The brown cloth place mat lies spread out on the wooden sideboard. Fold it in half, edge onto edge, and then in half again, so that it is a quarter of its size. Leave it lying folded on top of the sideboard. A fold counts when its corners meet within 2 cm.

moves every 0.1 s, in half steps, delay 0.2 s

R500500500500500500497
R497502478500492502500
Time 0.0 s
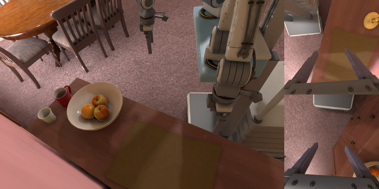C553 R491652440500600500488500401080e539538462 L544649323500600500488500401080e558531370

R492508442501480504497
R487514406500468506500
R485518384500460508496
R483520374498458509500
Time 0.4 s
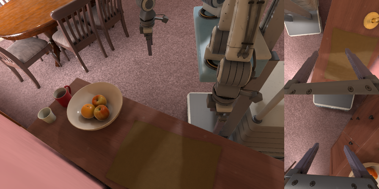C553 R490653434499600500495500400074e539539460 L544649323500600500488500401080e558531370

R482520372499456511496
R483524374496456509500
R483526376496454509497
R482528381496454509500
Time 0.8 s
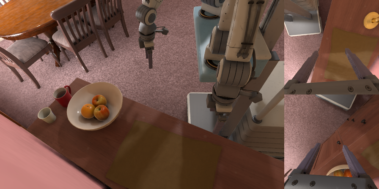C553 R487657412493600499521501402066e536545449 L544649323500600500488500401080e558531370

R483528383494454510496
R482530385494456510500
R482534387494456508497
R483538391494456508500
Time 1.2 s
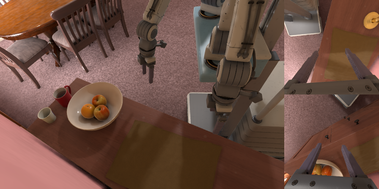C553 R484662391489599494547500412059e533553438 L544649323500600500488500401080e558531370

R484540395492456508496
R483544401492456508500
R482548403491454506496
R482554412491454506500
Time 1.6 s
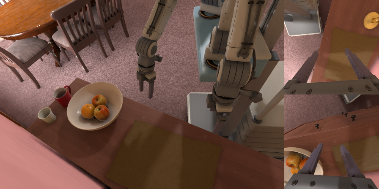C553 R481668372487598488569500428052e530565427 L544649323500600500488500401080e558531370

R483558416491454506500
R486560427491458506500
R486562437491462504496
R488558453492466502500
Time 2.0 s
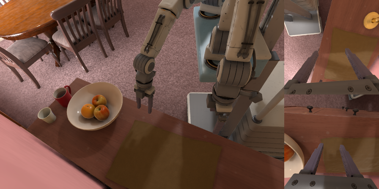C553 R478678356488597479587500450048e527579420 L544649323500600500488500401080e558531370

R490552468492472502500
R493538481494480501500
R496520491
hold
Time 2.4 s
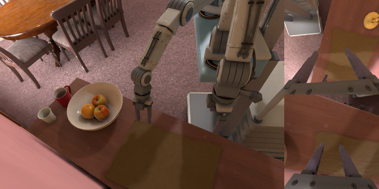C553 R476688348491596473595500468044e524594416 L544649323500600500488500401080e558531370

hold
hold
R500520500
R500540500
R500550502
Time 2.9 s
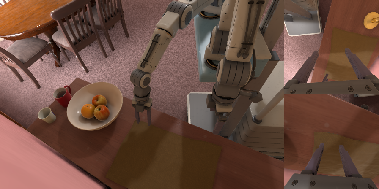C553 R475690347492596472596500471044e523598416 L544649323500600500488500401080e558531370

R500542500
R500526500
hold
hold
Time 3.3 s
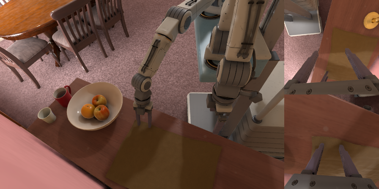C553 R475697347492596472596500471044e522603415 L544649323500600500488500401080e558531370

hold
R500502500
R500506500
hold
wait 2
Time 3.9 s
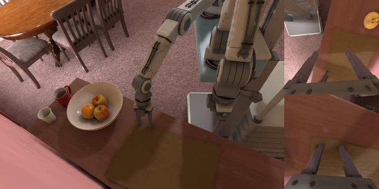C553 R475699347492596472596500471044e522605415 L544649323500600500488500401080e558531370

R512504516500506500500
R526504531500512500500
R538502546500518500500
R544502553502520500500
R542502551502520500500
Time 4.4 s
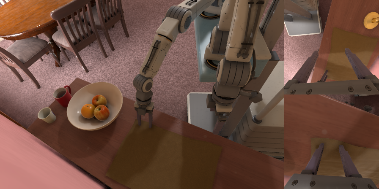C553 R477699349491595472595500468044e523600416 L544649323500600500488500401080e558531370

R536502545502518500500
R524502529
hold
hold
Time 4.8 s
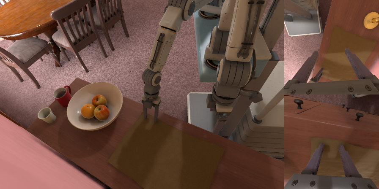C553 R484699357487596473590500457044e526588417 L544649323500600500488500401080e558531370

hold
R500488500502492500500 L506526499500510500492
R500472500504484499497 L509552496498520500486
R498464499506472499500 L512568497498526500500
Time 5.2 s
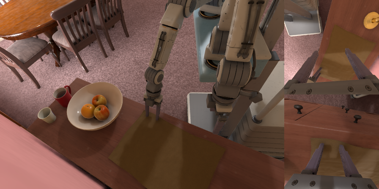C553 R485699359487596474589500455044e526586417 L544649323500600500488500401080e558531370

R500466500508464498500 L509564496498524500496
R500474502508460498500 L508554498498522500500
R500478502508458498500 L507546496498518500496
R501484504508458500500 L506540499498516500500
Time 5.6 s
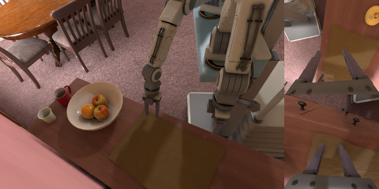C553 R485694359491597475595500468041e526584418 L545659323500600499475499403062e556533361

R500488502508456500500 L506538499498512500497
R500490502509456502500 L506536499500512500500
R500492502509458502500 L505534497500510500500
R502492501509458502500 L503532497500510500500
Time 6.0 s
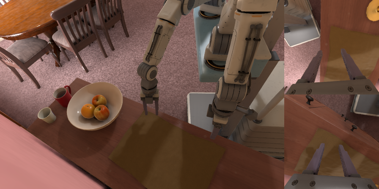C553 R485690359498598479600501494041e525585419 L547667322499600498465498406055e555536353

R502494501509458502500 L504530499498510499495
R502494501509458502500 L504530499498510499500
R502496501509458504500 L504528499498510500500
R502496501507458504500 L504528499500510500500
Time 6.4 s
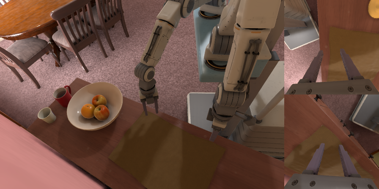C553 R486689360501599484598502520041e524587418 L547673322499600498459498409050e554540347

R500498502507458504500 L504528499500508500496
R500498502507458504500 L503530497500508500500
R500500502507458504500 L503530497498508500497
R500500502506456507500 L503530497498508500500
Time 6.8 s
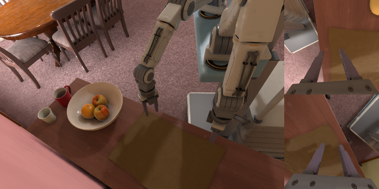C553 R486688360503599489589503545041e525590417 L548678321499600498454498411046e553543342

R500500502506458507500 L504530499498508500500
R502502501506458507500 L504530499500508500500
R502502501506462507500 L504528499500508500497
R500504502503466505500 L502526500500508500500
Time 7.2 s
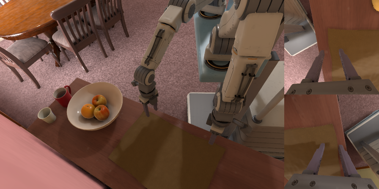C553 R486688360501600494574503567041e525591416 L549683321499600497449497414043e552547336

R500504502503472505500 L502522501
L500514500
R500502502500492502500 L500508500500502500500
R500500500
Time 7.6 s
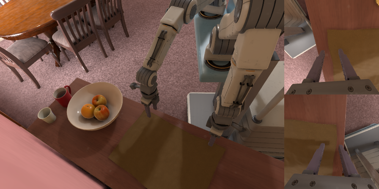C553 R486689360499600497558503581041e526592415 L549688321499600497446497416040e551552331

L500500500
hold
R500502502 L500502500
R503516503 L502516500
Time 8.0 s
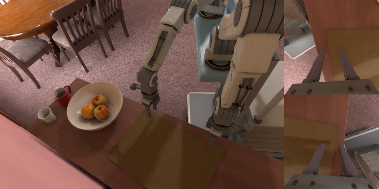C553 R486689361498600497555504584041e527592415 L549689321499600497445497417040e551552330

R504532507 L502532500
R506544507 L504544499
R504546507 L502546500
R503540505 L501540498
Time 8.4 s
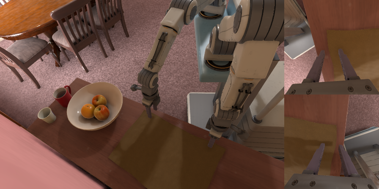C553 R487693361498600497555504583041e526592414 L549693321499600497445497417040e551555328

R501532504 L500530500
R500518502 L500518500
R500508500
hold
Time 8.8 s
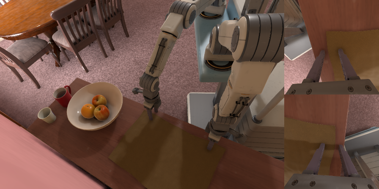C553 R487699362498600497555504583041e526596414 L550699321499600497445497417040e550562322

hold
R499504496500500500484 L499504496498500500485
R497504495500500500469 L497504495498500500470
R496504493 L496504493
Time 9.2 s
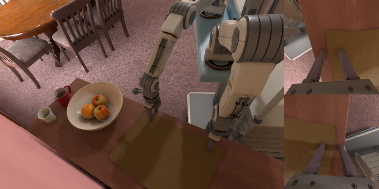C553 R487699362498600497555503583041e526597414 L550699321499600497445497417040e550562322

R497504495500500500494 L495504495502500500495
R496504493500500500495 L494504493502500500495
R496504493 L494504493
R494504493 L494504493
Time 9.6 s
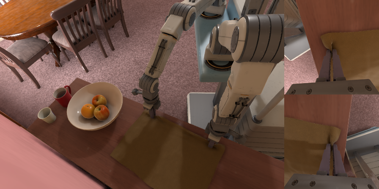C553 R487699361498600497555503583006e526598414 L549699319499600497445497417004e550562322

R497498495 L496498493
R498472499 L497472495502500500500
R500440502 L502440500504500499500
R507402511502500500500 L507404511506500499500
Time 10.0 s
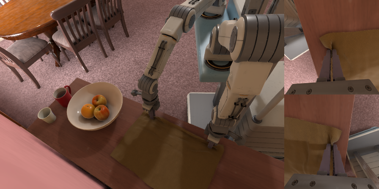C553 R486699360498600497555503583006e526600413 L548699318499600497445497417004e549562322

R513382519 L513384519510500498500
R519374528 L517376529512500497500
R523378535501500498500 L523378535512500499500
R524392539503500497500 L526394539512500499500
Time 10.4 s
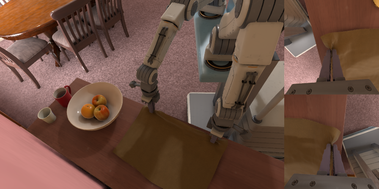C553 R487682362498600498555503583006e527589415 L549682320500600501445501417004e552549333

R524410539 L526410539510500500500
R523430533 L523430533508502498500
R519448528 L519448528508502498500
R511468518502500500500 L511470518
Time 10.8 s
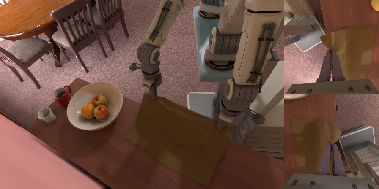C553 R491664368499600499555501583006e531571421 L554664327501600508445507417004e558536353

hold
L500496502
R500500500
hold
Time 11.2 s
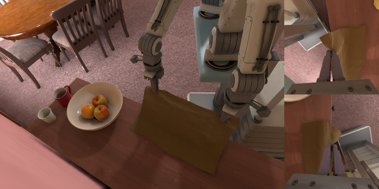C553 R493658371500600500555500583006e534564425 L556658330502599510444509417004e560533362

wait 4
R497528497498500500500 L499528496498500500500
R494556491495500503500 L496556493
R488584484491500506500 L488584486496498501500
R482592478486500510500 L480592478492498500500
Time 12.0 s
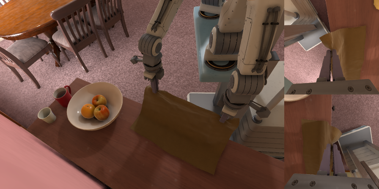C553 R493661371499600499555501583006e534565424 L556661329501600510444509417004e560533361

R473594468481500513500 L474594471488500501500
R465592457477500514500 L467590461486500501500
R457582445475500517500 L461582452486500503500
R453570436473500517500 L457570443486500503500
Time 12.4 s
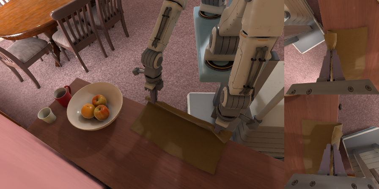C553 R490677366494599490555511583006e531571421 L552677325501600505445505417004e556541344

R452554432475500517500 L456556441486500503500
R455540435477500516500 L459540442488500503500
R461528444483500513500 L465528451490500502500
R470518454488500509500 L473516459492500502500
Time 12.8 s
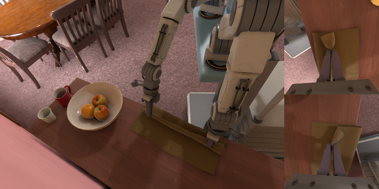C553 R481689355484596476553529580006e527582418 L544689316499600498445498417004e549552331

R481508472 L483508475
R493502487497500503500
hold
R500500500498500500500
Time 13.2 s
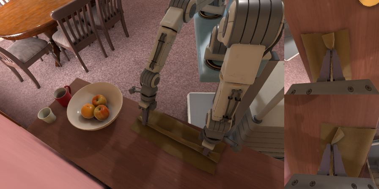C553 R476692348480593470551537578006e526591415 L540692309498600494445494417004e546557328

hold
hold
hold
R493502489 L494502491
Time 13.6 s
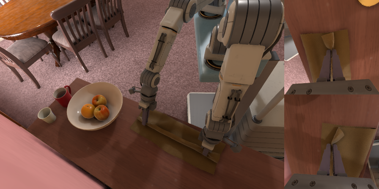C553 R476692348479593469551538577006e526591415 L540692309498600493445493417004e546557328

R484504477 L487504483
R480506468 L483506475
R480504468500500500524 L483506475500500500526
R483500475 L487502481
R490498484 L491498488
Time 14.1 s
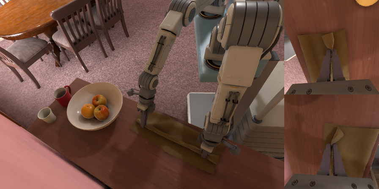C553 R474693345479593469551537577006e525596414 L538693306498600494445494417004e545558327

L497498495
hold
hold
hold
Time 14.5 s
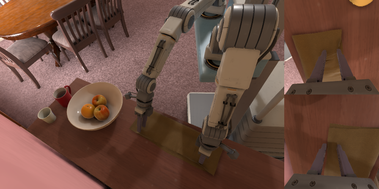C553 R472693341480593469551537577030e525601414 L536693304498600493445493417030e544559327

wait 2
R492472494500502500500 L489476497500496500500
R485446491502504500500 L476452496500492502503
R492418516503508497500 L453436510500482502500
R507410552505514497500 L437438530503472503500
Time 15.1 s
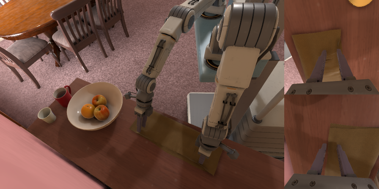C553 R471691341479593469552537577030e525601414 L535691303498600493446493416030e544558327

R521410583507518494500 L426448550505464503500
R529420600509520494503 L422460561505460503500
R534432609510522491500 L420472566505456503500
R535438615510522491500 L420480567504454501504
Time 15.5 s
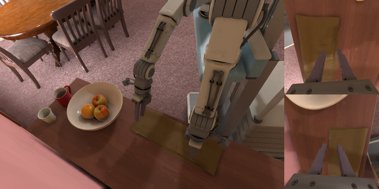C553 R473675350479594473559534574030e526585417 L524681309497600494461494408033e540550337

R535442615508524492500 L422486567504454501500
R536446613508524492500 L424492568506454500500
R536450613508524492500 L424494566504454501500
R536454611510522489503 L425498564504454501504
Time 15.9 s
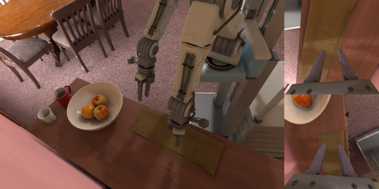C553 R479664369480596481570528566033e531565427 L510677321498600496487496401037e532547346

R534458611508522490500 L425500564504456499500
R534460609508522490500 L429504563504454499500
R533462605508522490500 L431506563504454499500
R534462601508522490500 L433508560502454500503
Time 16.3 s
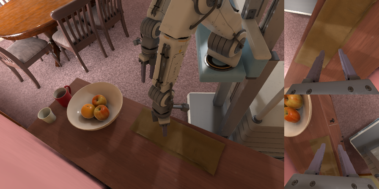C553 R485656389483598487580521557036e536551438 L497677332499600498515498401041e524547353

R530466596508522490500 L436510557499456496500
R530468594506522490500 L437512555495456495500
R529470590506522490500 L441516552495456497500
R528472586505522488503 L443518551496456499504
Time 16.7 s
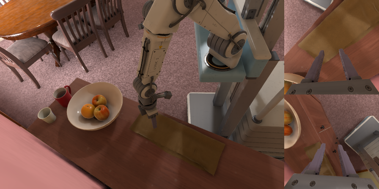C553 R491649407488599493588514546036e541542449 L485678343501600498541498409044e516550360

R526474580505522488500 L446520549498454500500
R523476575505522488500 L450524546500454502500
R520480563504522491500 L458526537500456502500
R517484551504520491500 L466528529500462502500
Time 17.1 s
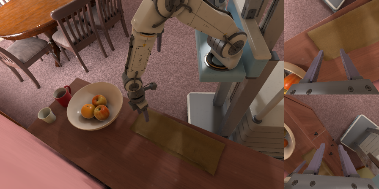C553 R495645422494600497594507534039e546537457 L475682352503600497564495424048e508554366

R511490534502518491500 L476526520500468502500
R507494521502514493500 L487524514500474502503
R504498509 L493516506500482502500
hold
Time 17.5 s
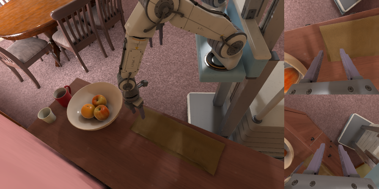C553 R498642431499600499597501522039e549535462 L469686357503600498580496440048e503559369

hold
hold
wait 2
L500518502
L499536502
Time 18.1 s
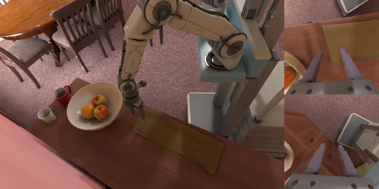C553 R499642431500600500598500520039e549535463 L469688357503600498584497445051e501560369

L499550502
L499550502
L500544502
L500534502
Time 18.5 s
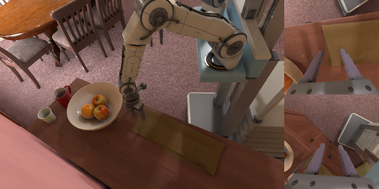C553 R498642431500600500598500520039e549535463 L469694358503600498583497445051e499564368

L500520500
hold
hold
hold
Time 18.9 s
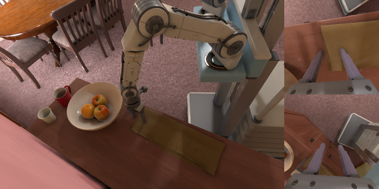C553 R499642431500600500598500520039e549535463 L469699358502600498583497445051e496568367

L503506497500500498486
L507506494500500498473
L513506493
L513506493500500500490
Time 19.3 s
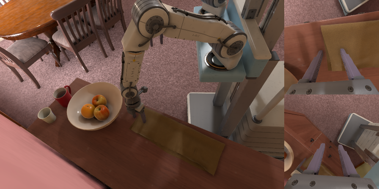C553 R499642431500600500598500520039e549535463 L469699358502600498583497445037e496568367

L515506492500500500490
L515506492500500500493
L515506492500500500493
L515506492
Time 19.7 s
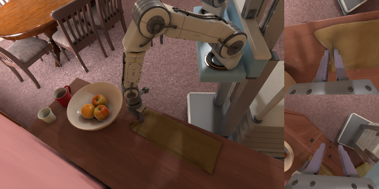C553 R499642431500600500598500520039e549535463 L471699356503600498583497445008e496568366

L513508493
L513504495
L513488495
L513468495
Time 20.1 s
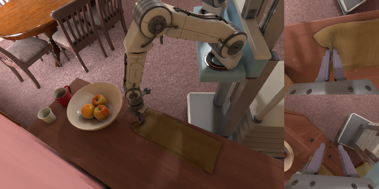C553 R499642431500600500598500520039e549535463 L472699355502600498583497445007e497567365

L516454492
L516448490
L518456489
L516466490
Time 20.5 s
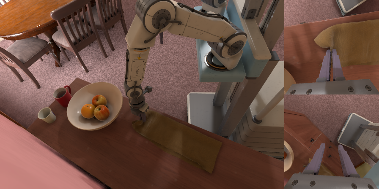C553 R499642431500600500598500520039e549535463 L475694354502600498583497445005e500564365

L511480493
hold
hold
hold
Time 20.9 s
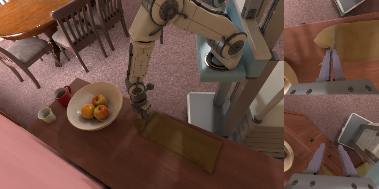C553 R499642431500600500598500520039e549535463 L477688352503600498583497445005e504558365

L516478490502500501500
L535456477503500505500
L560436460506500509500
L575430452507500511500
L585436444509500512500
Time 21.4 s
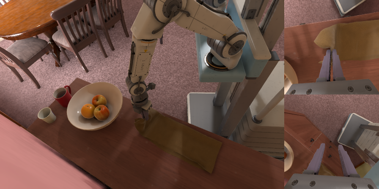C553 R498642431500600500598500520039e549535463 L479685351502600499583498445005e508555364

L594444439510500514500
L599464436510500514500
L603482435510500514500
L603504435510502514500
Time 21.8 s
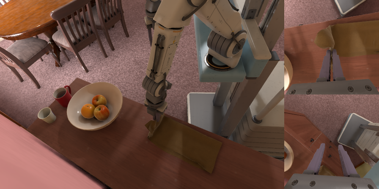C553 R498642431500600500598500520039e549535463 L494673341494600504583507445004e525544358

L601522433510502516500
L599538436510502514500
L596550437508500515500
L590560440507502513500
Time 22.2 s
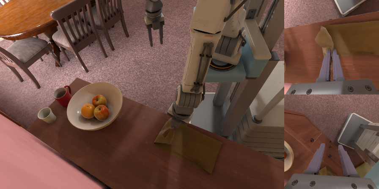C553 R499642431500600500598500520039e549535463 L512672329484598511582519446004e538543348

L587564443507502513500
L576562450507502511500
L568554458506500509500
L553542466504500507500
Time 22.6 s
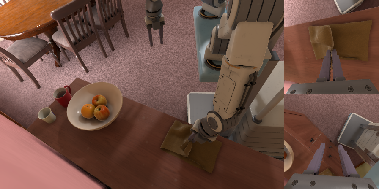C553 R499642431500600500598500520039e549535463 L528682318476596516580529447004e550552331

L543530473503500505500
L525516483
hold
hold
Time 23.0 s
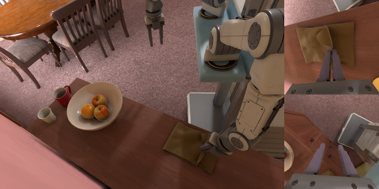C553 R499642431500600500598500520039e549535463 L539690312471594520578535448004e559561322

L500500500
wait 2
L511502493
L519504487
L527506483
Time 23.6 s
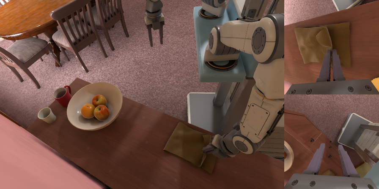C553 R499642431500600500598500520039e549535463 L540691311471593520578535449004e560562321

L525504483500500500526
L519502487
L512498491
hold
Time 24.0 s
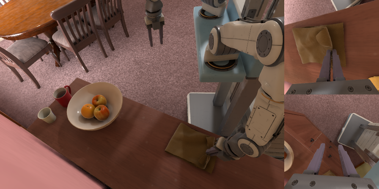C553 R499642431500600500598500520039e549535463 L544692308470593520578536449013e563563320

hold
hold
hold
hold
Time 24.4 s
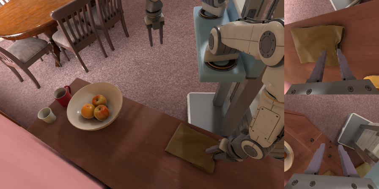C553 R499642431500600500598500520039e549535463 L545692307471594520578535449030e564563320

L516480492
L531456484500500500505
L537424491497500497500
L527404508494500491509
L511396536490500486500
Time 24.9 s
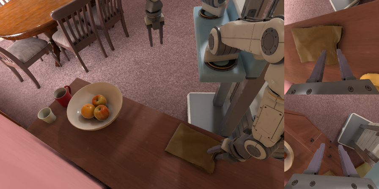C553 R498642431500600500598500520039e549535463 L548689306471594520578535448035e566561321

L498402558489500480511
L485416574486500477500
L481430581483500473509
L480446577483500475500
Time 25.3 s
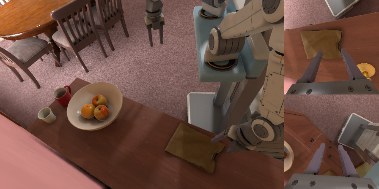C553 R499642431500600500598500520039e549535463 L551672310477596515580527447055e564546337

L482462566486500477506
L487476547489500480500
L491486529490500484500
L496494516
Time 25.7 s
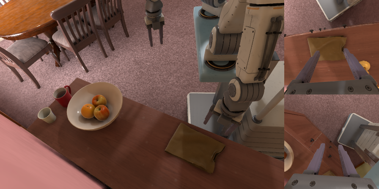C553 R499642431500600500598500520039e549535463 L547661324493600504583508445070e558534358

hold
hold
hold
L513518484500500500482
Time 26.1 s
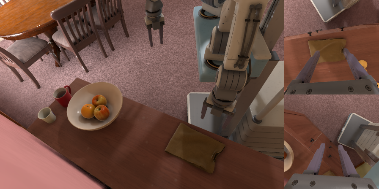C553 R499642431500600500598500520039e549535463 L546659328500600500583500445070e557532364

L525540469500500500460
L536566454500500500465
L540582447500500500477
L541594449
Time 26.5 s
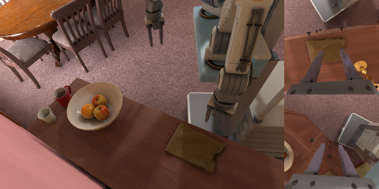C553 R499642431500600500598500520039e549535463 L548662325500600500583500445032e557534359

L538600453500500498492
L529596468
L520588481
L509574494
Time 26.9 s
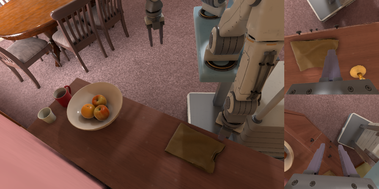C553 R499642431500600500598500520039e549535463 L555678317500600500583500445000e558544339

L503560503
L497544511
L494532516
L495524520
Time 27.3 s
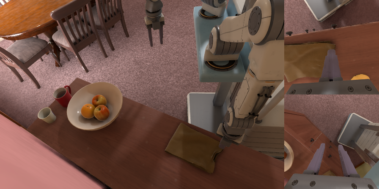C553 R499642431500600500598500520039e549535463 L557692314500600500583500445000e558556326

L495520520
L498514515
L498504509500500500510
L495474505500500500507
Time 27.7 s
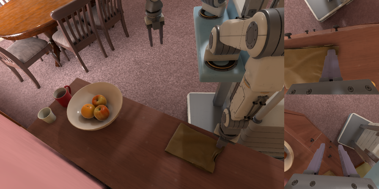C553 R499642431500600500598500520039e549535463 L556697317500600500583500445000e557560322

L491440506500500500512
L481404513
L473386523500500500534
L463382534
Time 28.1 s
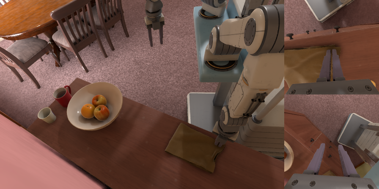C553 R498642431500600500598500520039e549535463 L556694319500600500583500445006e556557325

L454386540500500500519
L451400541
L452416539502500500511
L458436531
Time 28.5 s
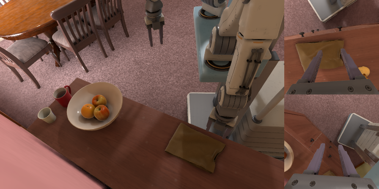C553 R499642431500600500598500520039e549535463 L550674324500600499583499445059e554540346

L467452525
L481472515
L491488506500500502500
hold
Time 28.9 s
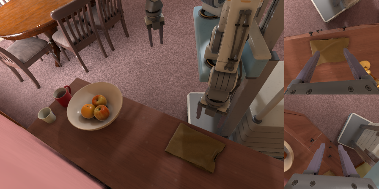C553 R499642431500600500598500520039e549535463 L542661330501600500583499445070e554533363

L500500500
hold
hold
hold
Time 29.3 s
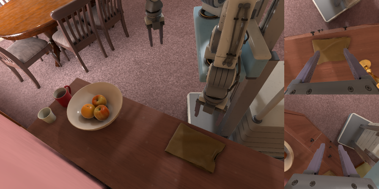C553 R499642431500600500598500520039e549535463 L541659331500600500583500445070e555532365

hold
hold
hold
hold
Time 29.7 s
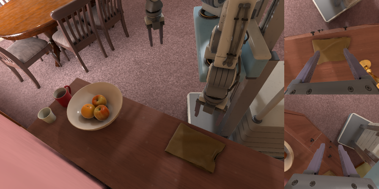C553 R499642431500600500598500520039e549535463 L541659331500600500583500445070e555532365

hold
hold
hold
hold
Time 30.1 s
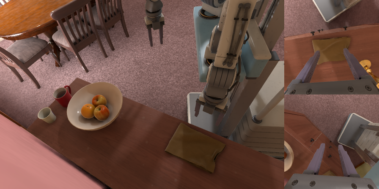C553 R499642431500600500598500520039e549535463 L541659331500600500583500445070e555532365

done
